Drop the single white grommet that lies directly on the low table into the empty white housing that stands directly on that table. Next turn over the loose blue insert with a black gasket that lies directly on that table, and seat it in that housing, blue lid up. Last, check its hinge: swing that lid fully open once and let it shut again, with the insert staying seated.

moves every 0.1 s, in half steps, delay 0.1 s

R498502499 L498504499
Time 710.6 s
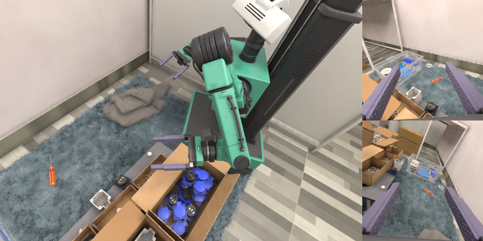C552 R502636428440520422421470553080e595665480 L495621312402517497497498600080e526558350

R498498499 L498500499
R498486499e504482500 L498488499e504478509
R498470499e505464498 L498472499e505460507
R498456499e502456501 L498458499e506452515
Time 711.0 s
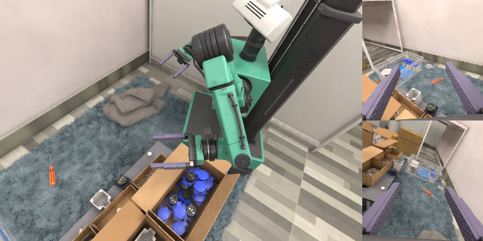C552 R502631428440519422421470553080e595661480 L495617312402517497497498600080e526554350

R498452499e497458505 L498454499e506452522
R498456499e500458504 L498458499e507454517
R498462499e504460500 L499464497e506454510
R499466497e506460497 L499466497e505456507
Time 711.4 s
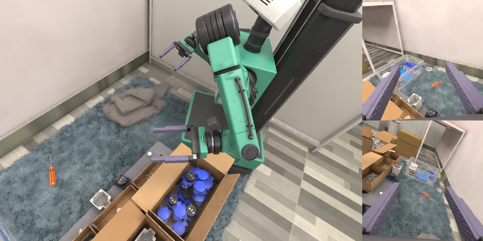C552 R502620428440520422421470553080e594652481 L495606312402517497497498600080e526544352

R498466499e506460497 L498466499e504456509
R496468498e509460496 L498470499e503458504
R496478498e514462492 L498482499e501462494
L496496498
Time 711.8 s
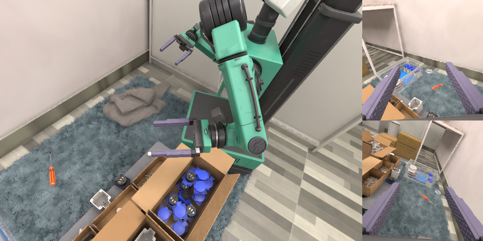C552 R502614427440520422421470553080e595643480 L495599312402517497497498600080e526536350

R498502499
hold
hold
hold
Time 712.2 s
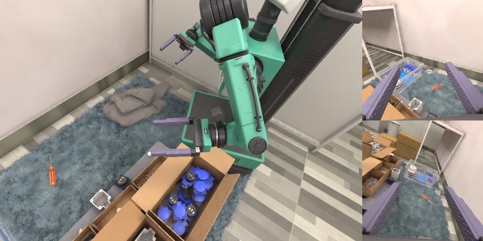C552 R502614428440520422421470553080e595643479 L495600312402517497497498600080e526536350

L499504497
L498504495
L497504489496496500500
L496506482492494498500e492504514
L497506476489492499500e483510514
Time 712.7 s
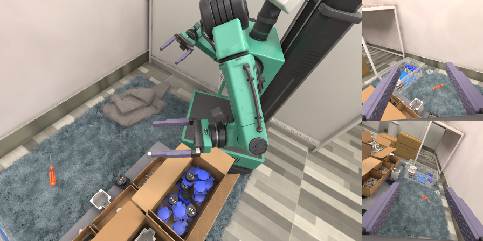C552 R502614428440519422421470553080e595643479 L495600310402518495495501600080e524537350

L496508466487488500500e483512511
L497506460482486499500e480516512
L498506453476484498500e474520511
L500504445471482498500e471526511
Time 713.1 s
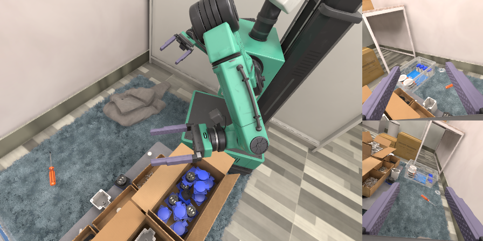C552 R502614428440520422421470553080e595643479 L494600301403517482485515598080e519541350

L501500439468482496500e469532511
L504496434463480496500e465538510
L508492431456480497500e463544505
L511486431451480494500e465550506
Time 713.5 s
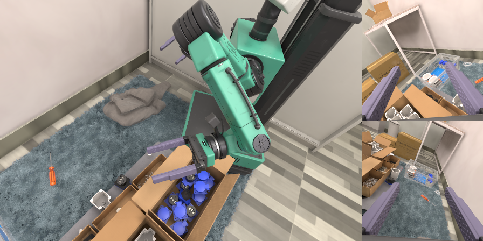C552 R502614428440520422421470553080e595643479 L495599289407513467474538589080e510551350

L511476433447480494500e466556509
L512466436440482493500e465566506
L513458443437484491500e472568501
L510450453432486490500e475576500
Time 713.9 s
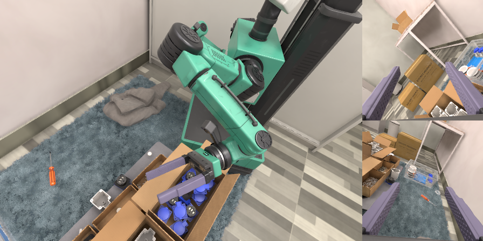C552 R502614428440520422421470553080e595643479 L498592275412500452467573560080e503566350

L506442464426490489500e479582497
L498438478423494487500e487582495
Re502502501 L490434497418498487500e493588492
L481434517415504485500e501596489
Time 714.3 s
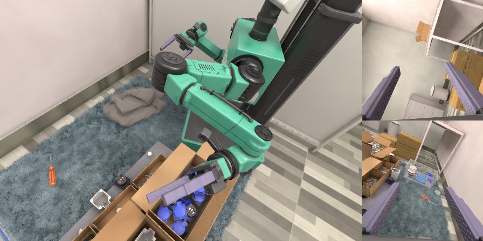C552 R502614428440520422421470553080e595643480 L499576269414478455474597501080e500586349

L475436537413510484500e513596480
L472426546414512483500e522586469
L473406545428508477500e529564447
L475392537450500475500e529532434
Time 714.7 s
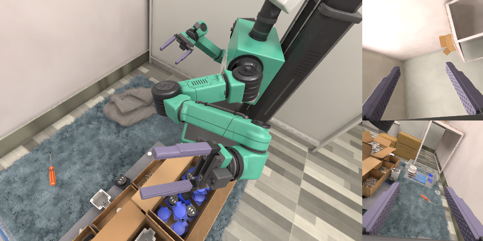C552 R502614428440520422421470553080e595643479 L494561276408470476485585450080e504606342

L472394535464492474500e528510431
L461406542470488475500e529500434
L448422554470486475500e533496436
L433442564468486471500e540492431
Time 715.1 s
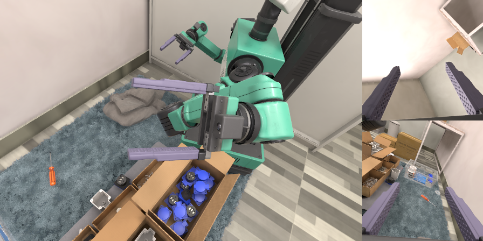C552 R502614428440519422421470553080e595643479 L485537288404486477508567426080e511608328

L428472561468490467500e551486423
L433504543474494463500e561478417
L444524527482498463500e571466416
L454534518484500462500e573454424
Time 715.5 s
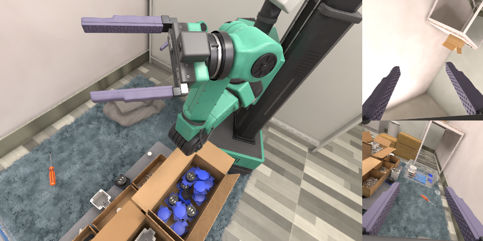C552 R502614428440519422421470553080e595643479 L471535298404509472529545416080e524606312

L461540517487500461500e572440435
L465546515492498461500e565430447
L469550515494496460500e559422459
L474552515493494462500e552416471
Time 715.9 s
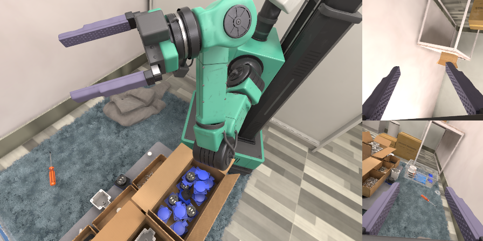C552 R502614428440519422421470553080e595643479 L463544302410532470540530413080e538593300

L479550514494492465500
L482550513496490466500
L487548511498488467500e529412502
L492546511497488471500e519418511
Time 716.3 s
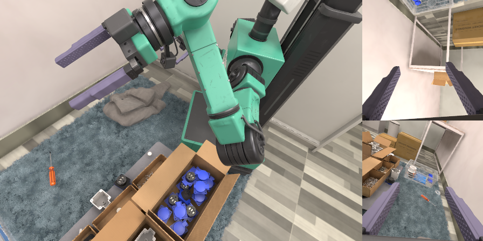C552 R502614428440519422421470553080e595643479 L459554305425554462552513416080e545576299

L492544514496488473500e514424517
L494540511497488476500e509430521
L496538511496488477500e504438523
L499534511497488480500e500444525
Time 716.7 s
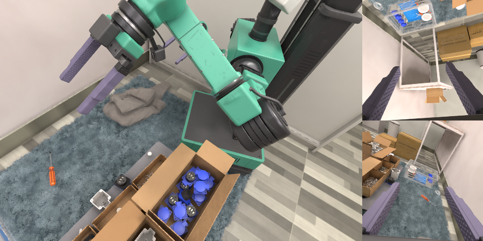C552 R502614428440520422421470553080e595643479 L458564308444567452563497422080e546561303

L499530511497490485500e500452525
L499526511496490486500e500458525
L500524509498492487500e498464524
L498520508499494490500e497470521
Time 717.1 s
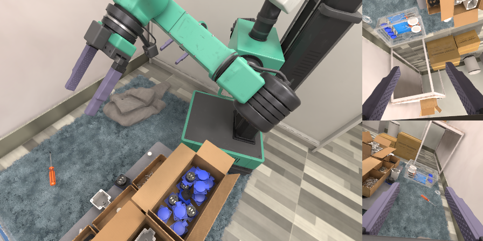C552 R502614428440520422421470553080e595643479 L458570311455572446568488428080e545553308

L497516505499494493500e499476518
L498514504498496495500e500480513
L498510504499498497500
L499506502499498497500
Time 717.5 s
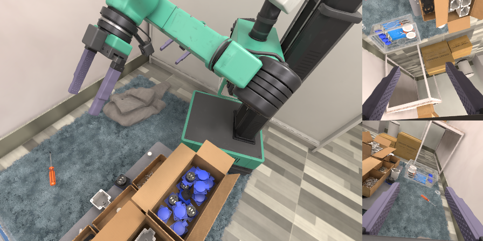C552 R502614428440520422421470553080e595643479 L458572312460573444570484430080e544549311

hold
hold
hold
hold
hold
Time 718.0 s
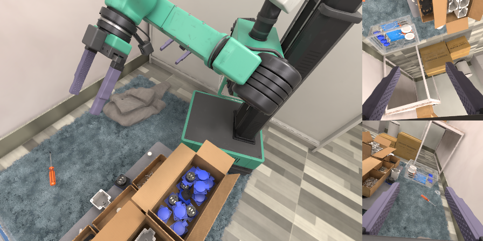C552 R502614428440520422421470553080e595643479 L458572312461573444570484431080e543549311

L496506498
L495508497
hold
hold
L500520496497510494462
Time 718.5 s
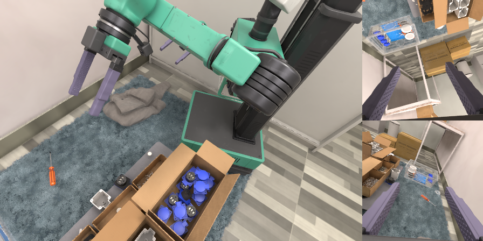C552 R502614428440519422421470553080e595643479 L458573312461573444569483430080e543549311

L503538490493518487500
L502550488491524484500
L503556486488528480500
L503562486486528479500
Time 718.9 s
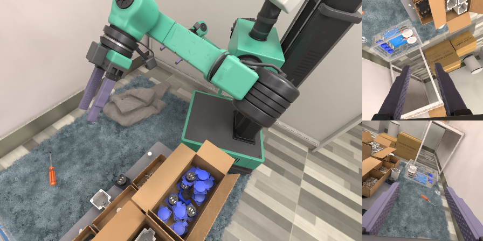C552 R502614428440520422421470553080e595643479 L459584309460574445551469420042e545556306

L503564486486528479500
L505566487486528479500
L507566488488528480500
L506566489488528480500e516534484
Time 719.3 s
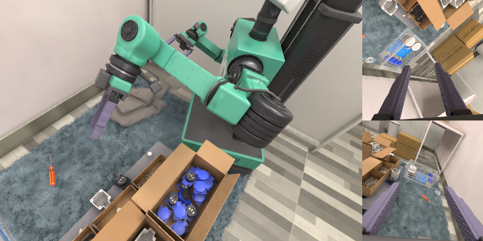C552 R502614428440520422421470553080e595643479 L461596307460574447530456416042e546566301

L507566492486528479500e519516490
L507566495486528479500e523498495
L507566495488528480500
L507564495487528482500
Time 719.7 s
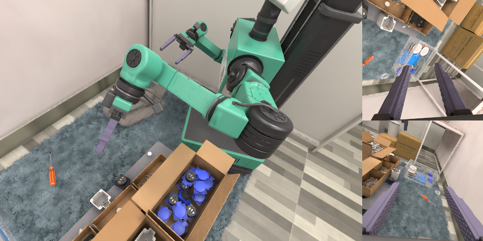C552 R502614428440520422421470553080e595643479 L463610306460575448503444417042e550568299

L508566498487530482500
L509566500488530480500
L510564503488528480500
L510564508487528482500
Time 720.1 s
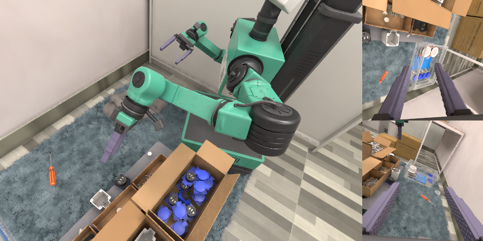C552 R502614428440520422421470553080e595643479 L465624306459576450477438425042e552566300

L511564508487530482500
L512564511487530482500
L511564513487530482500
L511562517487530482500
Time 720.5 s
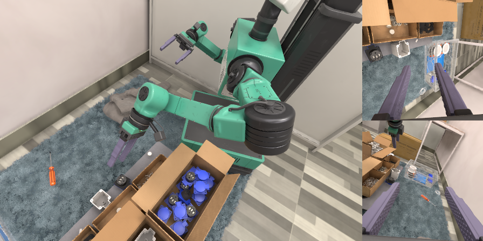C552 R502614428440520422421470553080e595643479 L469639309458577451449436443042e550566300

L513560523487530482500
L515560526487530482500
L514558528486530483500
L515554531486530483500
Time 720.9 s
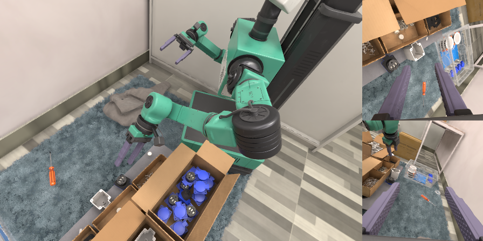C552 R502614428440520422421470553080e595643479 L472650314458577452432438461042e546572299

L517552536487530482500
L516550541487530482500
L515546543486530483500
L515544544486530483500
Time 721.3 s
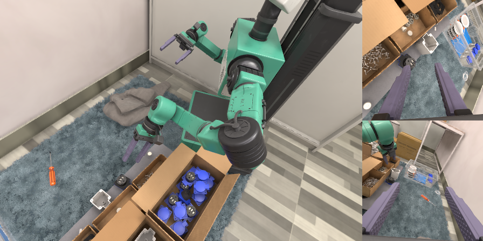C552 R502614428440520422421470553080e595643479 L476660323457578454417446485042e543584298

L515542547486530483500
L518542546486530483500
L517542548486530483500
L517540548486530483500
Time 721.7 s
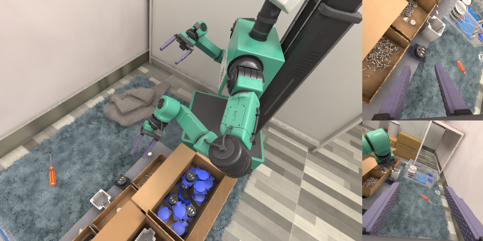C552 R502614428440520422421470553080e595643479 L480668334457579456410457511042e544604301

L517540548486530483500
L517540548486532483500
L518542546486532483500
L518542546488530484500
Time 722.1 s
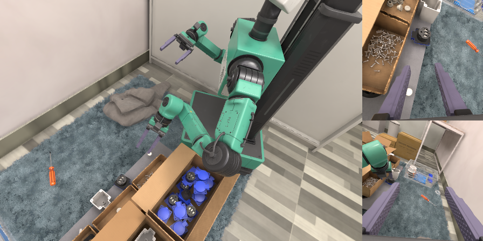C552 R502614428440520422421470553080e595643479 L485677346457579457412473539042e544617306

L517544544488530484500
L517550536486532483500
L514556528485532485500
L514558517487530486500
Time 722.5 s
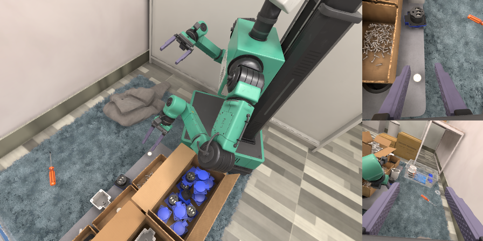C552 R502614428440520422421470553080e595643479 L488688353456580459422489561042e543625312

L511554506488530484500
L505546498491524488500
L504536497493516492500
L501520498
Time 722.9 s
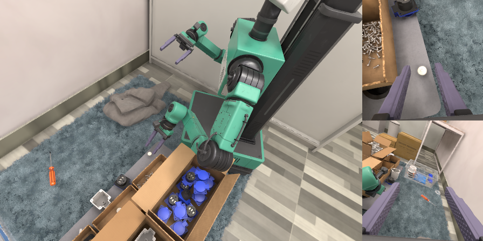C552 R502614428440520422421470553080e595643479 L490697353456580460432500573042e543626313

L498508499501502498500
hold
L500504500
L500504500500500500500
hold
L498512499
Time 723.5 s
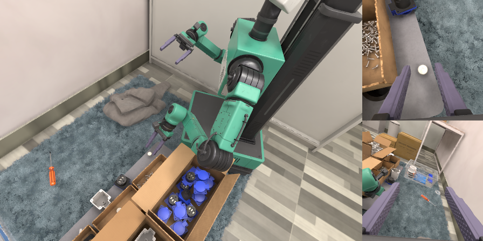C552 R502614428440520422421470553080e595643479 L490697353456580460432499574042e543626313

L496524495
L495532493
L495532493498502499500
L497528496
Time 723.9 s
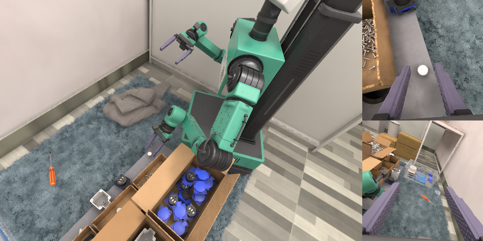C552 R502614428440520422421470553080e595643479 L489701352456580460433500574042e544628314

L498524499
L498518499
hold
hold
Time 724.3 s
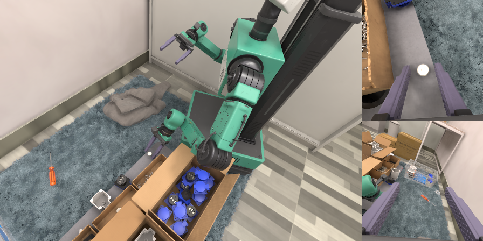C552 R502614428440520422421470553080e595643479 L489705351456580460433500574042e544629315

L499504502500500500472
hold
hold
hold
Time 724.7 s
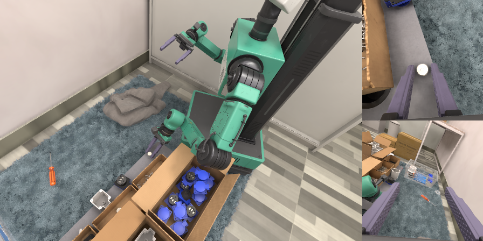C552 R502614428440520422421470553080e595643479 L489705352456580460433500574019e544629316

hold
hold
L497498496501500498493
L492476486500498500500
L482452474499494502500
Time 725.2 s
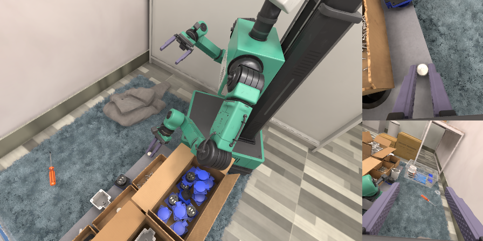C552 R502614428440520422421470553080e595643479 L488702350456580460433500574019e543627314

L473438462496492503500
L465432451496490503500
L454446438496490503500
L446466427496490503500
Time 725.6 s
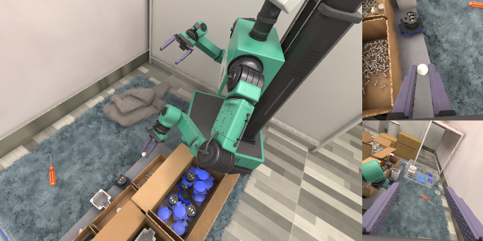C552 R502614428440519422421470553080e595643479 L480688340457578455428500569019e542618308

L442484423495490504500
L441496420495492504500
L442504418496492503500
L442506418496492503500
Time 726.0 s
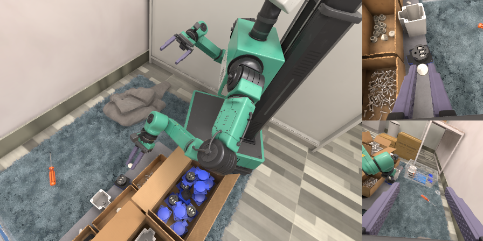C552 R502614428440520422421470553080e595643479 L466686320459576449422501563019e540613305

L439504419496492503500
L441504420498492504500
L442504423498492504500
L443504425496492503500
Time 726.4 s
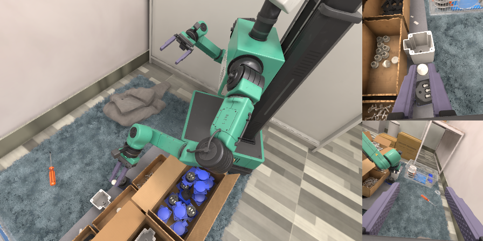C552 R502614428440520422421470553080e595643479 L453686302462574445418501558019e537613307

L454506438496494503500
L468506455498496504500
L483506477
hold
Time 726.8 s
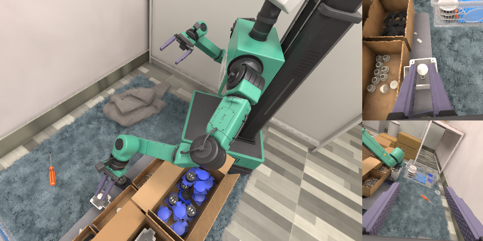C552 R502614428440520422421470553080e595643479 L448686294462573443417500555019e535616310

hold
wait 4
L497506501
hold
hold
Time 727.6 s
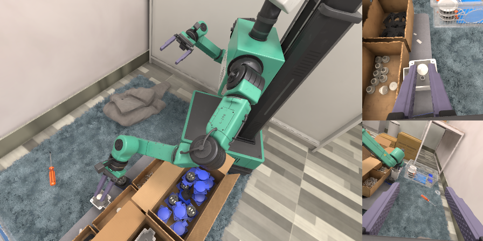C552 R502614428440520422421470553080e595643479 L448686294462572443417500556019e535616310

hold
L497518496
L496530495500500500512
L495524497
hold
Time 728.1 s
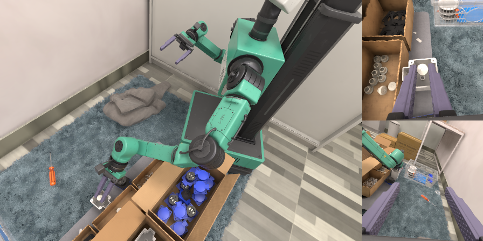C552 R502614428440520422421470553080e595643479 L447689294462572443417500556019e534618311

hold
L496504500
L480502507
L466500516
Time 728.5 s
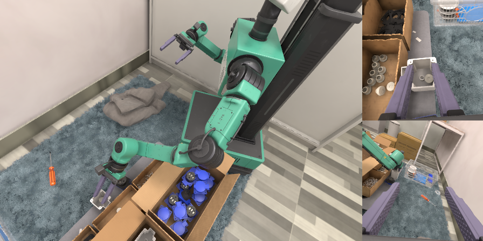C552 R502614428440520422421470553080e595643479 L446689294461572443417500556031e533618313

L469510515
L482522508
L491528504
L495528502
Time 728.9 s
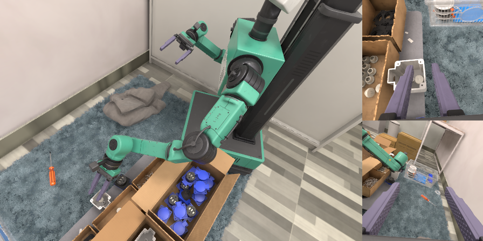C552 R502614428440520422421470553080e595643479 L441692297462572443417500555031e530622318

L498520499
L498510499
hold
L497506501500500500469
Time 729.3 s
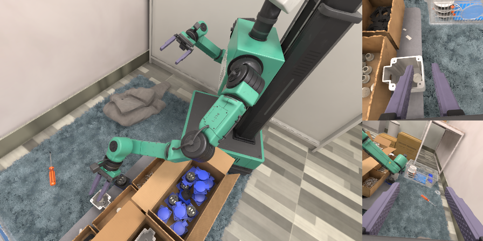C552 R502614428440520422421470553080e595643479 L441694297462572443417500556031e529623319

L498506499
hold
hold
L496500500
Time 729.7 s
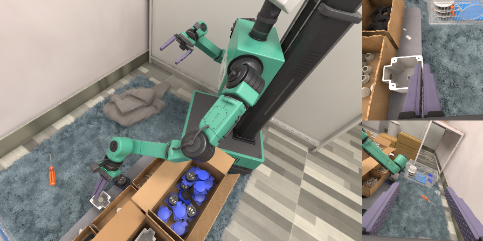C552 R502614428440520422421470553080e595643479 L441694297461572443417500555002e529623318

L492472502
L490442510
L499430527501504498500
L514434546499508497500
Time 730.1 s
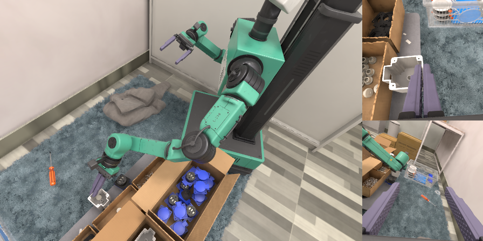C552 R502614428440519422421470553080e595643479 L440685299461572443417500556002e530618314

L537462566498512499500
L554492580500518500500
L562506586501520498500
L563506589501520498500
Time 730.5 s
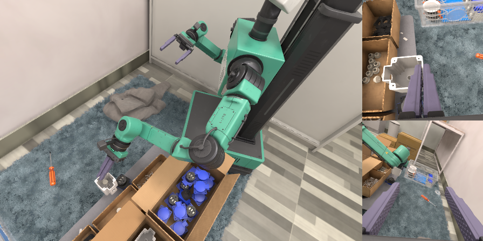C552 R502614428440519422421470553080e595643479 L450677315455572448424500565002e536614308

L563508589500520500500
L564508587500518500500e510498494
L564506587501518498500e505504498
L565506590501520498500e507514504
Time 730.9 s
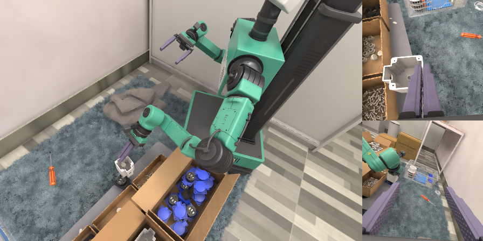C552 R502614428440519422421470553080e595643479 L466677337447572456436500577002e539614306

L565508590501520498500
L565508590501520498500
L565506590500520500500
L565510586500520500500
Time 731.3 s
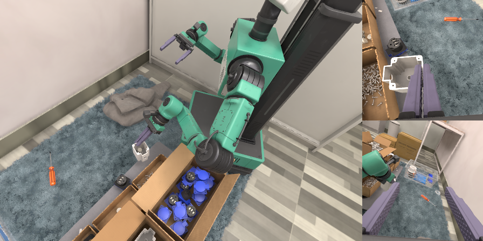C552 R502614428440520422421470553080e595643479 L481677357440572465449500586002e541621310

L562532575501524498500
L554554559501524498500
L538564530500520500500
L521560507500514500500
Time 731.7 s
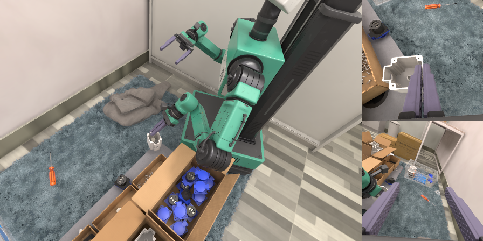C552 R502614428440520422421470553080e595643479 L493686369435572475464500593002e544628315

L510538499501508498500
L503516499
hold
hold
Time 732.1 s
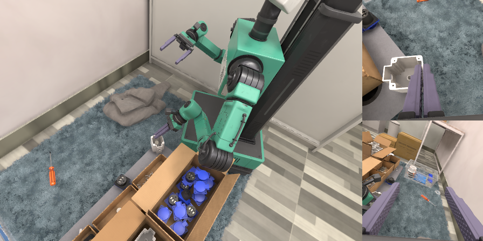C552 R502614428440520422421470553080e595643479 L494691369435572477467500594002e545628314

L498502499
hold
L498502499
L498500499
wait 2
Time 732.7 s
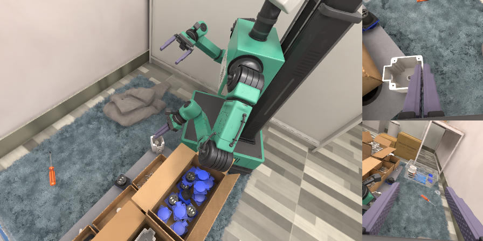C552 R502614428440520422421470553080e595643479 L494690369435573477467500594002e545628314

hold
L500514500
L502522501
L502520501
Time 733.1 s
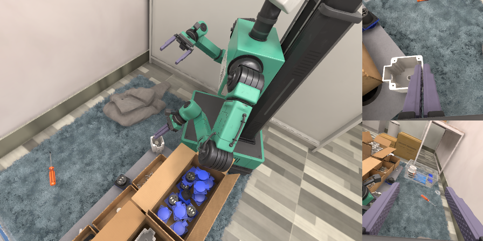C552 R502614428440520422421470553080e595643479 L494692369435572477467500594002e545628315

L500516500500500500522
hold
L498506499
hold
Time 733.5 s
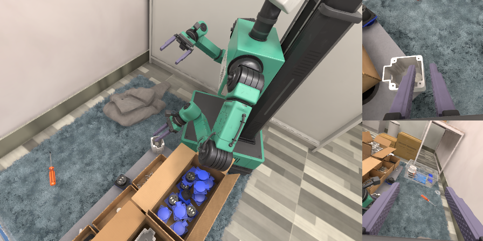C552 R502614428440520422421470553080e595643479 L494694369435572477467500594024e545629315

L498498499
L500474500
L497452494500498500500
L481456469503488499500
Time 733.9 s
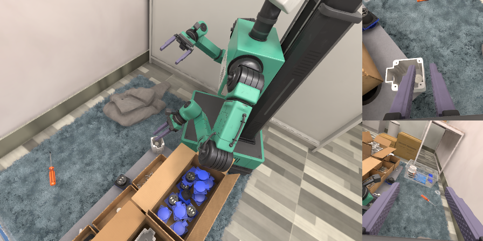C552 R502614428440519422421470553080e595643479 L494688369435572477467500594024e545627313

L465472440504476497531
L456488426502470496500
L454500422502468496500
L453504420505466496500
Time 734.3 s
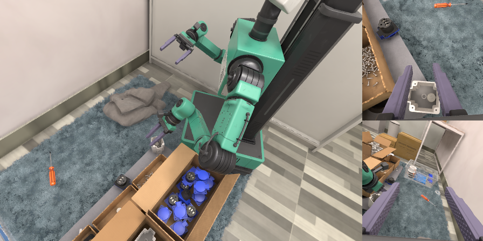C552 R502614428440519422421470553080e595643479 L484684352444575464445499583055e543620308

L454504418505466496500
L454504418502468496500
L453504420502468496500
L454504422505468496500
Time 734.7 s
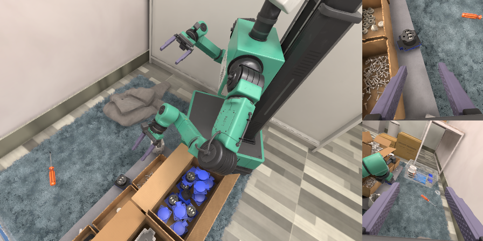C552 R502614428440520422421470553080e595643479 L473684334457578454426499567055e541615306

L455508423505466496500
L458520427502468496500
L463534434502470496500
L470536450502474496500e482510515
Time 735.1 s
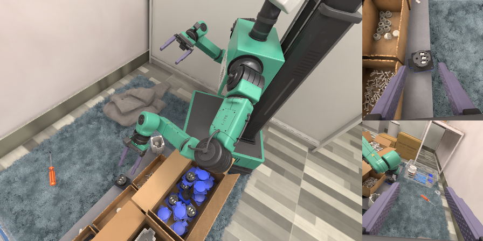C552 R502614428440520422421470553080e595643479 L466688319470580447413500549055e538617309

L478534465501480498500
L487522482
L496510495500498500500
L500504500
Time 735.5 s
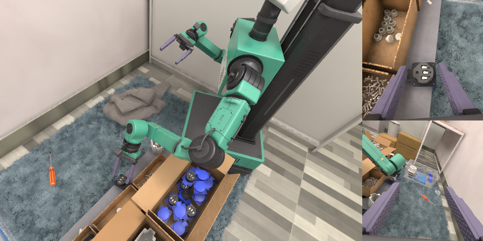C552 R502614428440520422421470553080e595643479 L463692315476580445409500540055e535619312

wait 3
L498506499
hold
L498506499
hold
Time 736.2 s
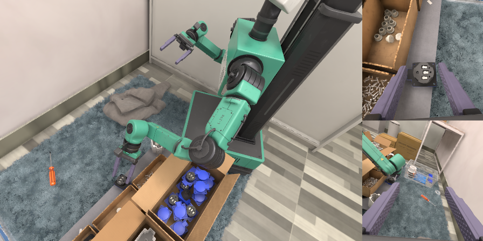C552 R502614428440520422421470553080e595643479 L463692315476580445409500541055e535619312

hold
L498524499503500499500
L498542499
L499544502
L497536501
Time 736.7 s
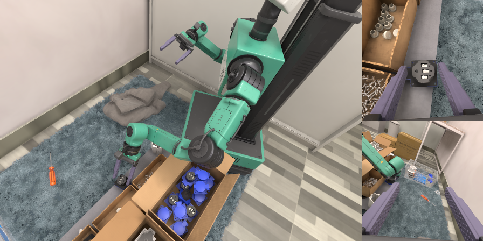C552 R502614428440520422421470553080e595643479 L463699315476581446409500540055e535621314

L498522499
L498510499
hold
L497506501500500500476
hold
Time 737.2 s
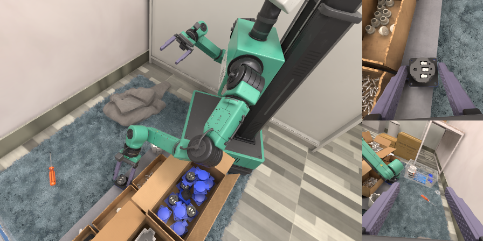C552 R502614428440520422421470553080e595643479 L463700315476581446409500540055e535623315

L500504500
hold
L498504499
hold
L497502501503500499500
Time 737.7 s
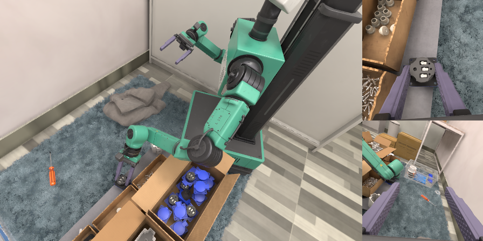C552 R502614428440520422421470553080e595643479 L463700315476581446409500540041e535623315

L492486507508498493500
L485466515517498486500
L485454524523496483500
L490452535528496481500
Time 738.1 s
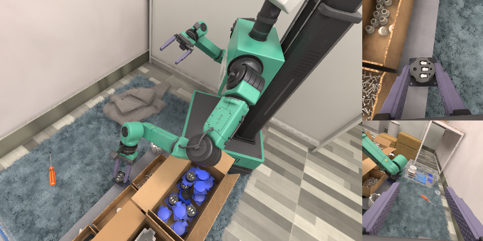C552 R502614428440519422421470553080e595643479 L460692319485589458408503539041e532619313

L505460549530496478500
L522470560530496478500
L532478567529496480500
L535480569528496479500
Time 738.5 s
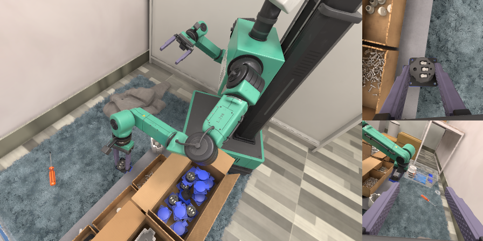C552 R502614428440519422421470553080e595643479 L466684333501598479408509538041e530616313

L537480570529496477500
L539480571530494478500
L539478571530494478500
R497498501500498500488 L539478571529496477500
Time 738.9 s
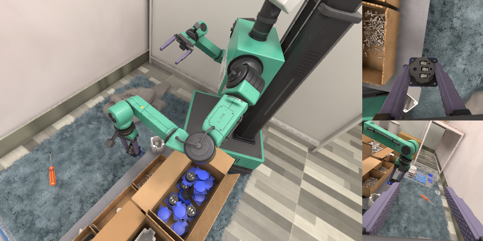C552 R502614428441519422421470553080e595643479 L475678349517598501409516538041e529616313

R495476513501490507500 L538478573529496477500
R496456525502482517500 L538478573530494478500
R497452530504476523500 L536476572529494480500
R500462530503474524500 L537476570529496480500
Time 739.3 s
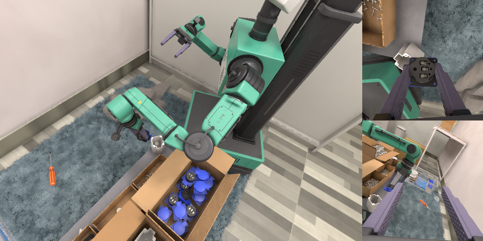C552 R501604433451514414419458540068e587642484 L483672365532592523410521539041e529618315

R504482525502472526500 L539476571530496478500
R509500521502472526500 L537476570529496477500
R514520517503472524500 L534474571529496477500
R516536513503472524500 L535472569530494478500
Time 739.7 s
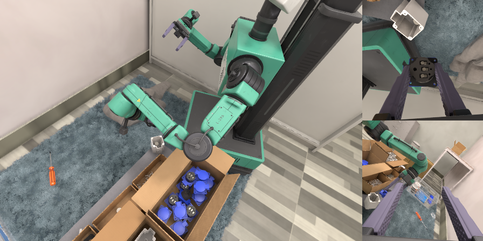C552 R504604438466508406421444524068e581642485 L491667379544580540413526542041e528621318

R520556509503472524500 L535472569530494478500
R525572504503472524500 L535472569530496478500
R527584501503472524500 L535472569529496480500
R528592499504472525500 L533472568529496480500
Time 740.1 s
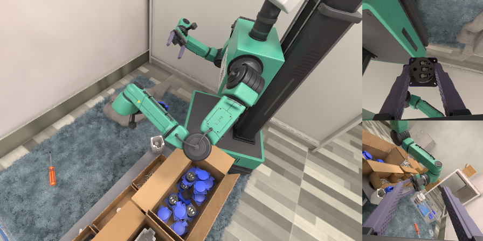C552 R510621439488504401431427505068e582643482 L500659396554559560416531545041e530625320

R530592496504472525500 L533470568529496480500
R525588491504472525500e498494512 L534470567529496480500
R516574475504472525500 L532470563529496480500
R507560458504472525500e472496505 L529474559527496480500
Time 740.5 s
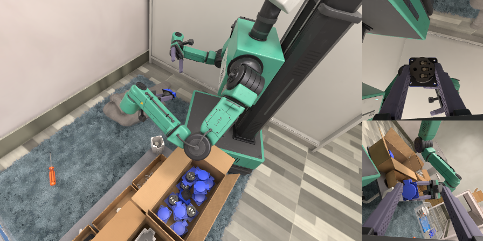C552 R515637437507505400445417492068e580643482 L507652409559538571420533550041e532631325

R498542449505476521500e469496506 L522480548520496484500
R494526453505484516500e473498499 L516484534516498488500
R493514471502492508500 L507492517
hold
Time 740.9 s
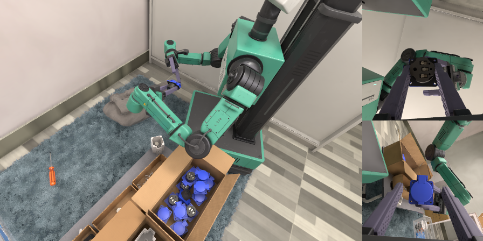C552 R515643427520508402458411484068e574643481 L511648418561524576422534552041e534634328

R498504499502500501500 L498504499
hold
R497502496
R496506486500500500500 L498504499
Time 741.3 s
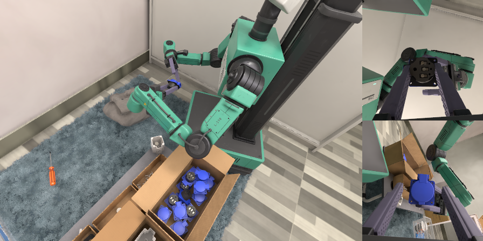C552 R515643427519509402458411483068e574643481 L511648417561524576422534552041e534634328

R494508474499500502500
R493510471 L498504499501500498500
R491510475
R491510479502500501500
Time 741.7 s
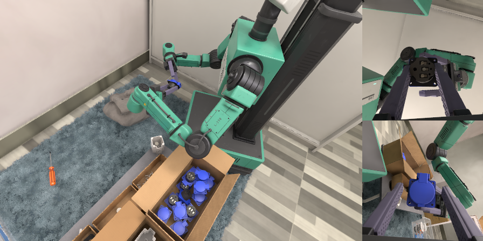C552 R513645421520509402459410484068e573643479 L511648417561524576422534552041e534634328

R492508485
hold
R496504498
R498504499500500500475
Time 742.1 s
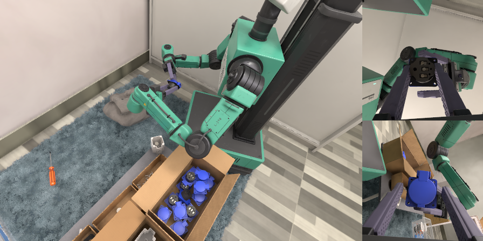C552 R513646420520510402460410483068e572644478 L511648417561524576422534552041e534634328

hold
R498502499
hold
L498504499500500500516
hold
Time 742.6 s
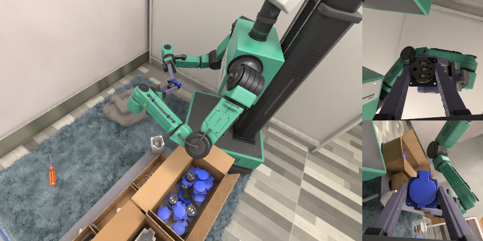C552 R513646419520510402460410483053e572644478 L511648417561524576422534552041e534634328

hold
hold
L496504495
L481506472499498502500
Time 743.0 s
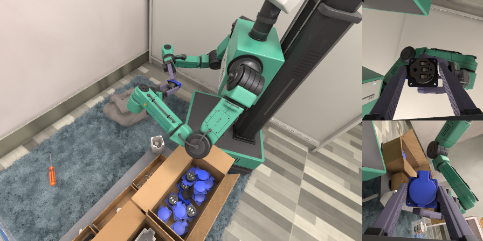C552 R513646419520510402460410483053e572644478 L511648417561524576422534552057e534634328

R498504499501500498500 L469512444496496503500
R501504498506504494500 L472526426488492505500e512470452
R501508494513506489500 L481542417479486509500
R494520469520508484500 L489548419475482512500
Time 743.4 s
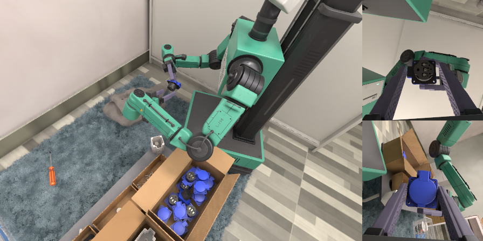C552 R513646419518512402457412481053e573643479 L506652404556531577418534546057e537628319

R483530443525510479500 L493548425474480513500
R479534434526512478500 L494546431474480513500
R482534438525512479500 L494540440475480512500
R487522461516508488500e492494514 L496524466485488508500
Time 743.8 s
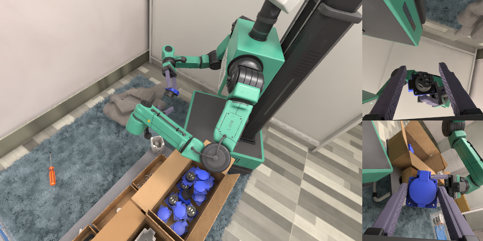C552 R510653406514529405440426468053e570644476 L504663386537553576408532523057e546618307

Re494480545 L499510490
Re494472556
Re494470553
Re491468550
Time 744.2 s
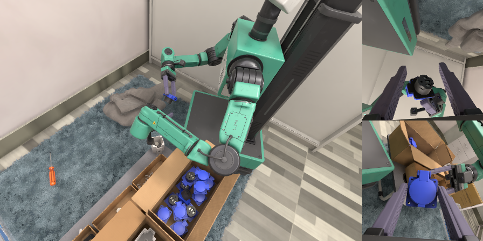C552 R509653404513531406439428467053e567639486 L504663385536555575407531521057e546617305

R497506494502502496500e489468542 L497506494497498501511
R489518469513508489500e480480516 L495520472486490504500
R482530445523510483500 L494534453476482510500
R481536435527512480500 L492536448474480513500
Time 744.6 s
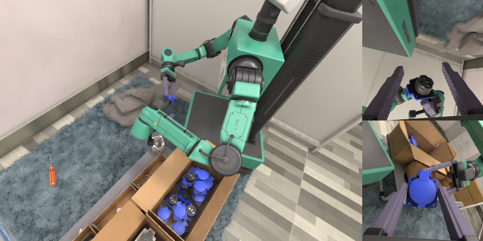C552 R508656399512537408434434465053e561635488 L504666381530561573406530513068e549610301

R481536435528514479500 L493534451474480513500
R480536437529514477500 L492534452473480512500
R480536437529514477500 L493534451473480512500
R481534435526514478500 L494534449473480512500e570528506
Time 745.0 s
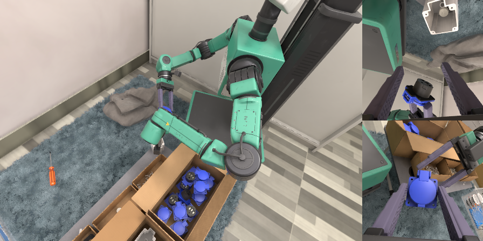C552 R503664383512555418419457460053e549633479 L503673369510579560402519491068e558604298

R481534435526512478500 L494532449473478512500e572538514
R483534436528512479500 L495532451473478512500e567536519
R483536439528512479500 L495530454474480511500e557532520
R482540445528514479500 L495524463477484508500e546530520
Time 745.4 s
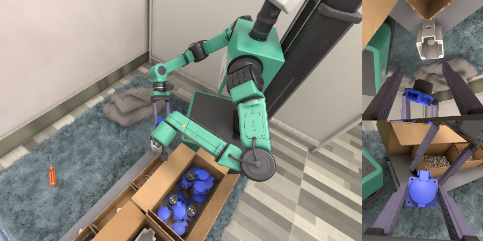C552 R500670371515567427411477461053e538629464 L502678359495589546404507474068e571612301

R486544454527514480500 L497518471483488507500e538524518
R492544473523510483500 L499512486e524512511
R495540488517508486500
R497526494508504493500 L497504501500500500500
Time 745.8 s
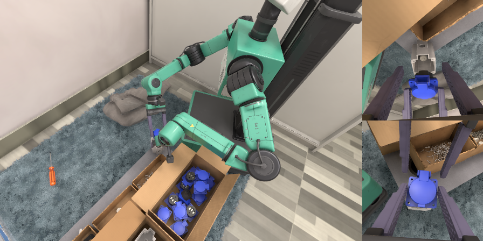C552 R498679363520577439406498466053e534625450 L501681354488593536406501467068e575615304

hold
hold
L500504500
hold
hold
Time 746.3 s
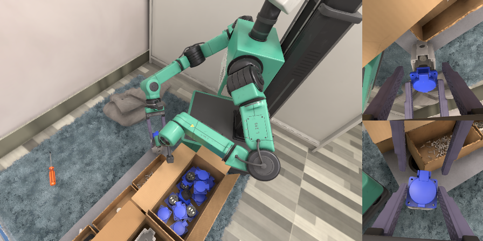C552 R498681363520578441406500467053e534625449 L502681354488593536406500467068e575615304

R495506497
R495508497
hold
hold
R498516499
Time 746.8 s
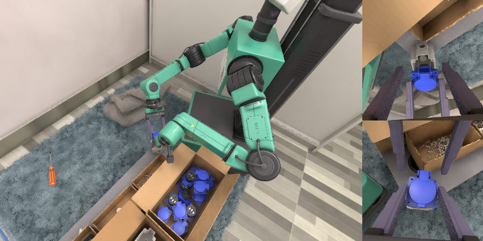C552 R498681362520578441406500467053e534624448 L502681354488593536406500467068e575615304

R500530500
R498534499
R496532498500498500500
R496526498
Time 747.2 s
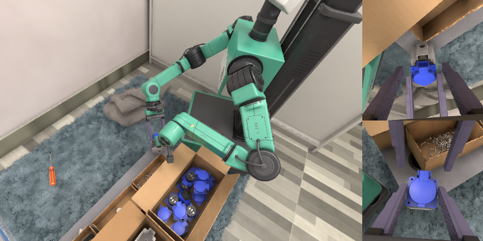C552 R498686362521578441406500467053e535625446 L501681354488593536406500467068e575615304

R496518498500500500513
R496510498
hold
hold
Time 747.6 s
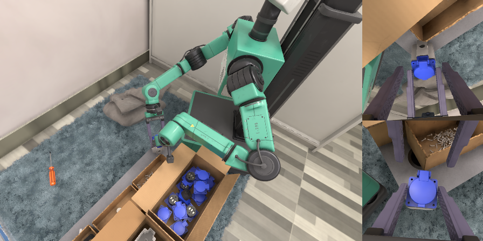C552 R498689363521578441406500466053e535626445 L502681354488593536406500467068e575615304

hold
hold
R496504503
R488500523
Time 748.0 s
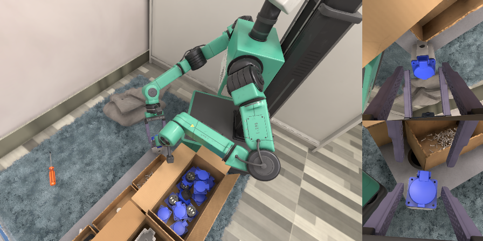C552 R498689363521578441406500466066e535626445 L502681354488593536406500467068e575615304

R481498544498504499500
R481500540489512496500
R487504525481520494500
R489506517478524495500
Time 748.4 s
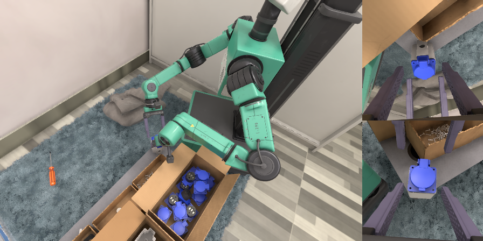C552 R495688371517572433403499475066e538629455 L501681354488593536406500467068e575615304

R488506514480524496500 L497506505
R489506512482520495500 L487514527
R491506509486514497460 L479522550
R494506503492508498460 L480530549
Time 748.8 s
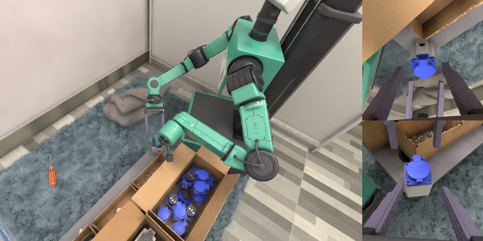C552 R493688374509563423401500489066e544635461 L500683358488593536406500467068e570616303

R497504501498502499460 L485536535499500502500
R499504497500500500473 L491526520
L496510507500500500500
hold
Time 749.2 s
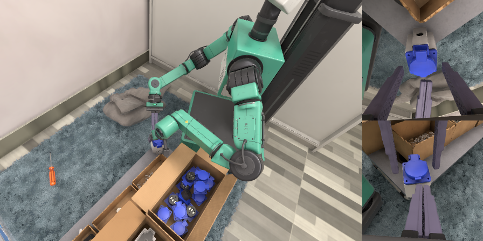C552 R493688374507561421400500491000e544635461 L498688365488593535406500467068e565618304

R498504499 L498504499
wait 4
L497502501
hold
hold
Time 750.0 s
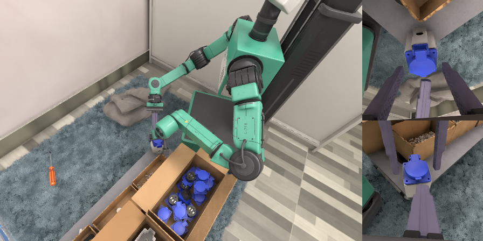C552 R493688374507561421400500491000e544635461 L497687365488593535406500467068e565618304

L499504502
hold
hold
R500510496501502498500 L498510499
R503514490 L498516499501502498500
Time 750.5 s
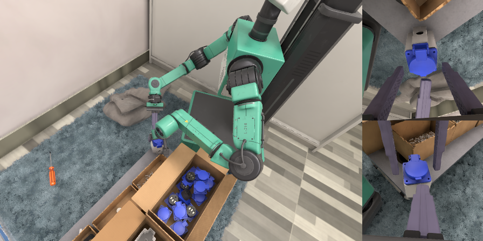C552 R493689374507561421400500491000e544635461 L497688365488593535406500467068e564618304

R502512488500502500500 L500514500
R501508489 L501512498
hold
hold
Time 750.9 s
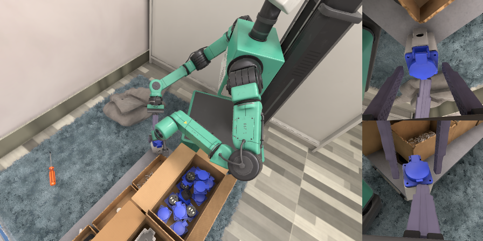C552 R494690372507561421400500492000e545636460 L498690365488593536405501468068e564618304

L497504501500500500476
hold
hold
hold
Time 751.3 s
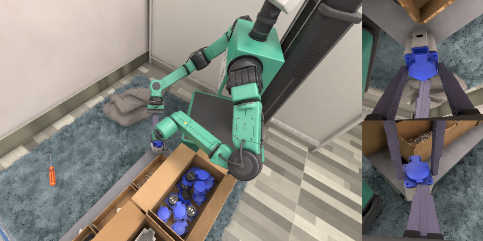C552 R494690372506561421400500492000e545636460 L497690365488593536405500468053e564618304

hold
L498506499
L498508499
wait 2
R498504495 L500508500
R499502493
R498498495
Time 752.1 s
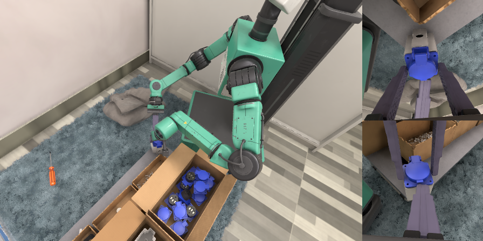C552 R494690371506561421400500492000e545636460 L497690365488593535405500468053e564618304

R497492496
R498484495
R500478491
R502476488
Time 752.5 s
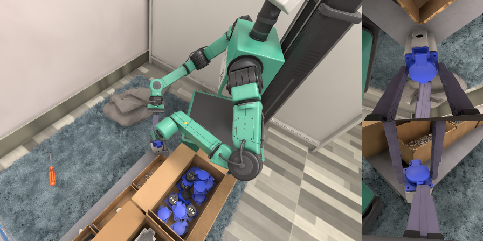C552 R495686370506561421400500492000e544635461 L497690365488593536405500468053e564618304

R505476482
R507476474
R509476466
R511482458
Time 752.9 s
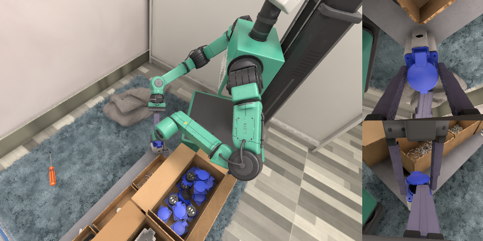C552 R496679365506561421400500492000e543634461 L497690365488593536405500468053e564618304

R512488457
R511496458
R510500460
R508506468
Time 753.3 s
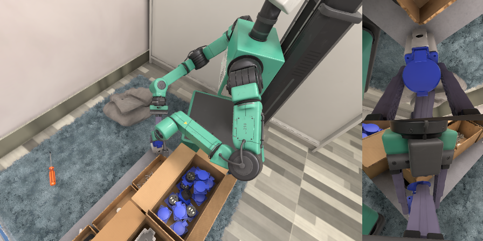C552 R499677356506561421400500492000e542633456 L497690365488593535405500468053e564618304

R505508478
R502506488 L497508501500500500500
hold
hold
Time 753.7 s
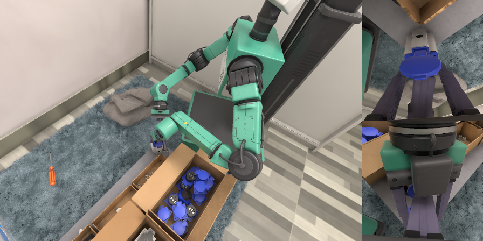C552 R500677354506561421400500492000e542633454 L497690365488593535405500468053e564618304

R495502509 L499508502
R490500522
R485504535
R485510540
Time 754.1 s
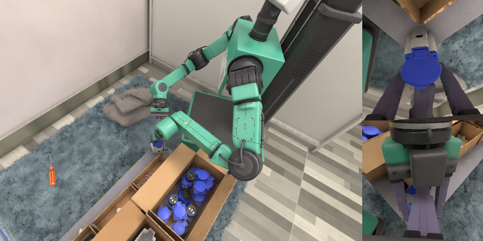C552 R498677360506561421400500492000e542633458 L497690365488593535405500468053e564618304

R483520539
R484528537
R485534535
R487538532
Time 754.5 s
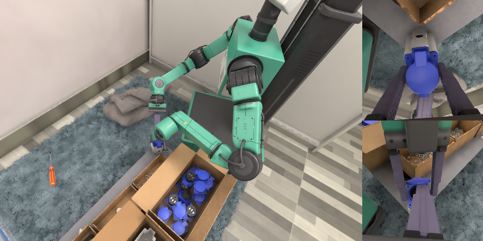C552 R496682367507561421400500492000e543634461 L497690365488593535405500468053e564618304

R489542524
R491540516
R490526518 L500506500
R490514522 L500504500500500500513
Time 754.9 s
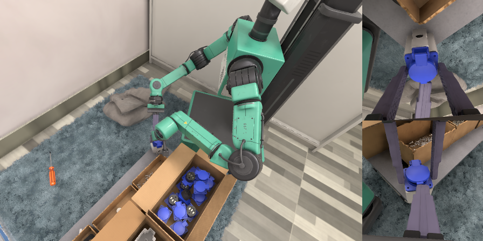C552 R494689372507561421400500492000e544635461 L497690365488593535405500468053e564618304

R492506514
R495504504
hold
R499502502 L497498501
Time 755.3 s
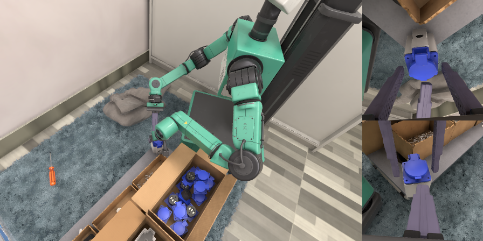C552 R493689374506561421400500492000e544635462 L498690365488593535405500468066e564618304

R495482513 L500478500497504501500
R490460526500500500540 L503462499494508503504
R490446540500500500540 L508472502488516505500
R493440546500498500540 L510492503482524508500
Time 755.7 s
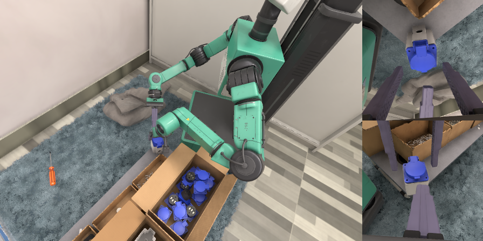C552 R492679381506561421400500492038e544634469 L499683365488595530403495477070e564615302

R495448543500498500540 L510502503478528511500
R496460532501500498532 L512506502478528511500
R496480516 L512506502479524509500e490502501
R496496503e506502506 L508506502482522508500e532560533
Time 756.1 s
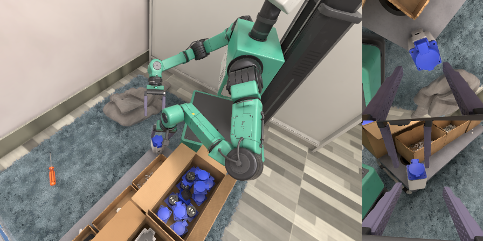C552 R491671387506562422400500492072e544631476 L502683366484597516401484499070e560614301

L508506502482524508500e572608573
R498504499 L511504504479526509500e575602589
L514504503478526511500e554564573
L512506502478526511500e532532545
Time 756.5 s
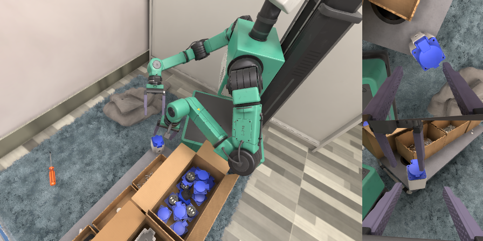C552 R491671387506562422400500492072e545631475 L504684366480598506404479518070e574633317

L512506502476528510500e516512520
L511504504476528510500e504500502
L510504503478528511500
L510504503478528511500
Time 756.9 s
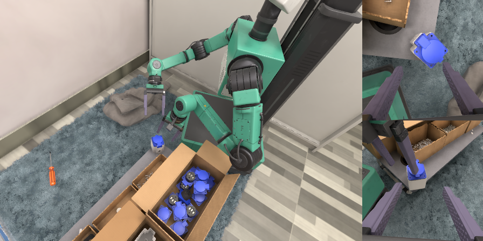C552 R491671387506562422400500492072e545631475 L507684367472596494412477542070e575634319

L510504503479526509500
L508506502479526509500
L508508502478528511500
L506508501478528511500
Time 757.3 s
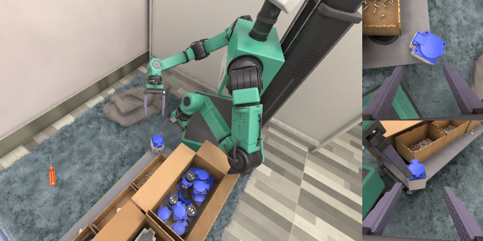C552 R491671387506562422400500492072e545631475 L509684368460590484427480566070e572632316

L504508500479526509500
L502510501479526509500
L500510500478528511500
L498512499478528511500
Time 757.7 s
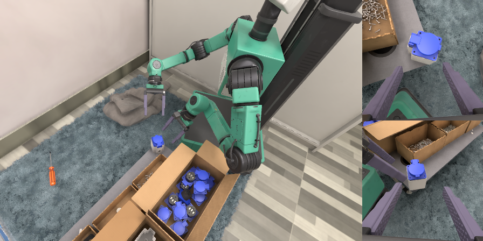C552 R491671387506562422400500492072e545631475 L510686368449583478444487582070e570631315

L496514500479528509500
L494514499479528509500
L492514498481524510500
L494512499485520508500
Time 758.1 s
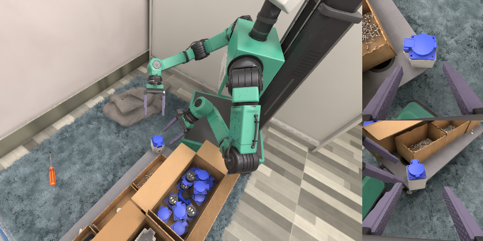C552 R491671387506562422400500492072e545631475 L509688368439576477462497592070e567631314

L496508498491512504500
L498506499
L498504499500502500500
hold
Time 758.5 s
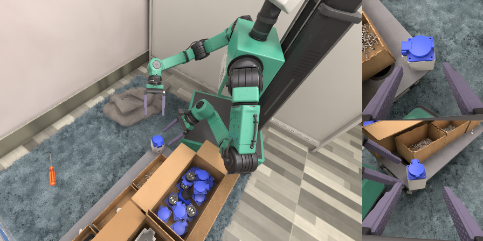C552 R491671387506562422400500492072e545631475 L508688368437574477466500594070e567630314

hold
L491516495
L484530491498502499500
L482530490498504499500
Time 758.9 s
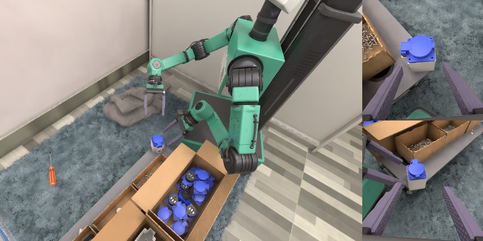C552 R491671387506562422400500492072e545631475 L506692367437574477467501594070e566630314

L483526493
L485522494
L487518495
L492512498
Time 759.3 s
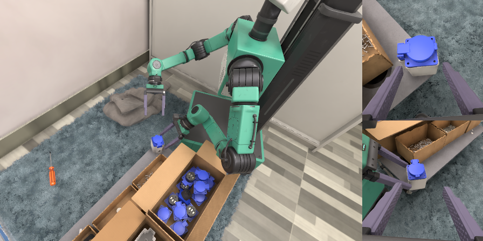C552 R491671387506562422400500492072e545631475 L503695366437574478468501595070e565631314

hold
hold
L498502499500500500478
hold
hold
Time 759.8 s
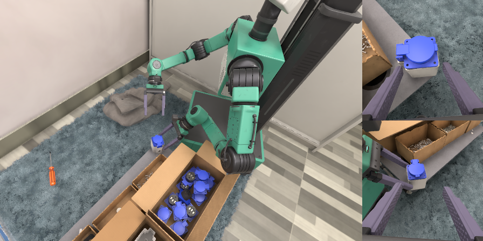C552 R491671387506562422400500492072e545631475 L503696365437574478468500595056e565631314

hold
L496500498
L475484491500490500500
L451470478500482500490
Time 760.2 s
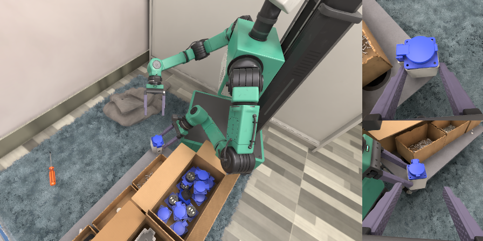C552 R491671387506562422400500492072e545631475 L501694365437574476465500594055e564631314

L439476453500476500500
L434490430500472500500
L431500417500472500500
L432502415499472502500
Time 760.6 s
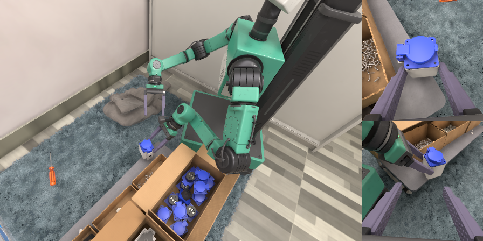C552 R491671387506562422400500492072e545631475 L486690351444574464447500585055e559630313

L434504416499472502500
L434504416500472500500
L434504416500472500500
L433502418499472502500
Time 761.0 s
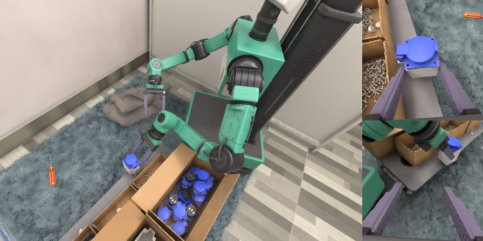C552 R491671387506562422400500492072e545631475 L470690329454574451428500569055e553630314

L433502418499472502500
L434504416500472500500
L438508418500474500500
L442510418497474501500
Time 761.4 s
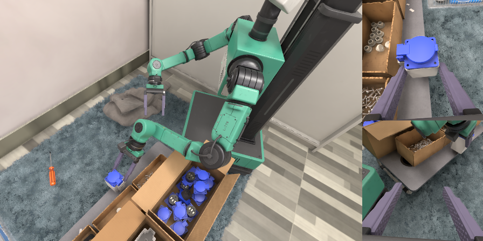C552 R491671387506562422400500492072e545631475 L457691313464574444416500554055e544631318

L457512429497478501500
L473514444500484500500
L487510470500492500500
hold
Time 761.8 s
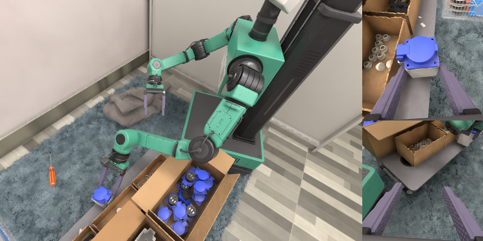C552 R491671387506562422400500492072e545631475 L451692301472574439410500543055e537632323

L498506499
hold
hold
L496512498499502502500
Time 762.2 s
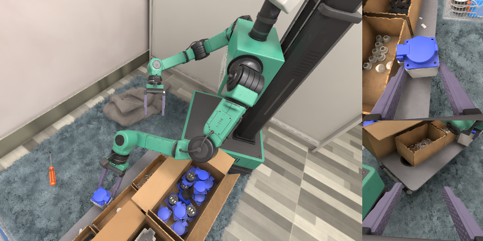C552 R491671387506562422400500492072e545631475 L451693301472574439410501543055e537632323

L497520496
L499520497500502500500
L498516499500502500510
L498510499500502500509
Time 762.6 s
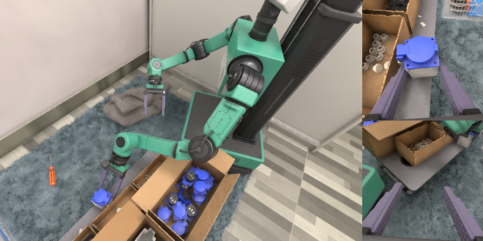C552 R491671387506562422400500492072e545631475 L451696301470574439410500544055e537632323

L498506499
hold
L499502502
L507482517
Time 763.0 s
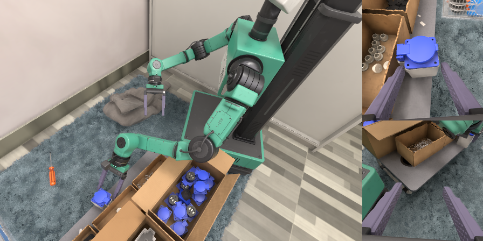C552 R491671387506562422400500492072e545631475 L451695301470574440411500545064e537632323

L514458533500498500516
L518440542
L522430544
L519436540
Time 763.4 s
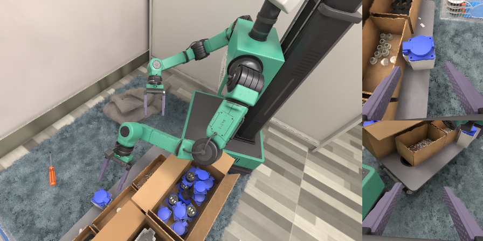C552 R491671387507562422400500492072e545631475 L455682310469574440410499544080e540631319

L513450530
L508474515
L502494505
hold
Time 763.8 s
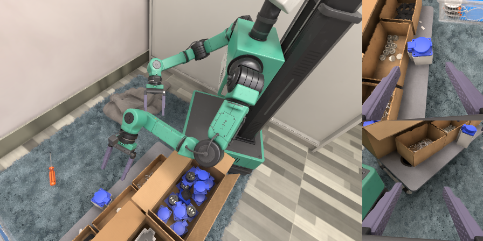C552 R491671387507562422400500492072e545631475 L458675314470574439410500544080e541630318

hold
hold
hold
hold
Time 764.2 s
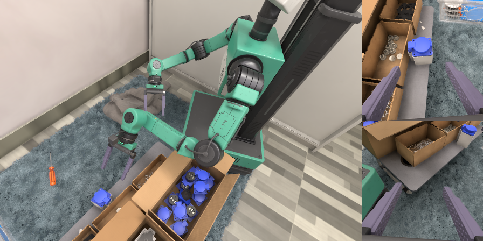C552 R491671387506562422400500492072e545631475 L458675314470574439410500544080e541630318

hold
hold
hold
hold
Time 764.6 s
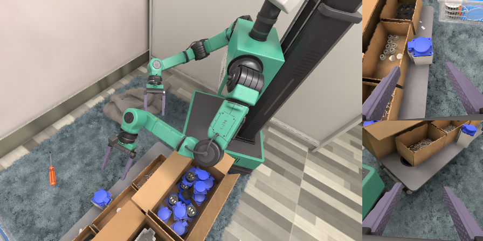C552 R491671387506562422400500492072e545631475 L458675314470574439410500544080e541630318

done
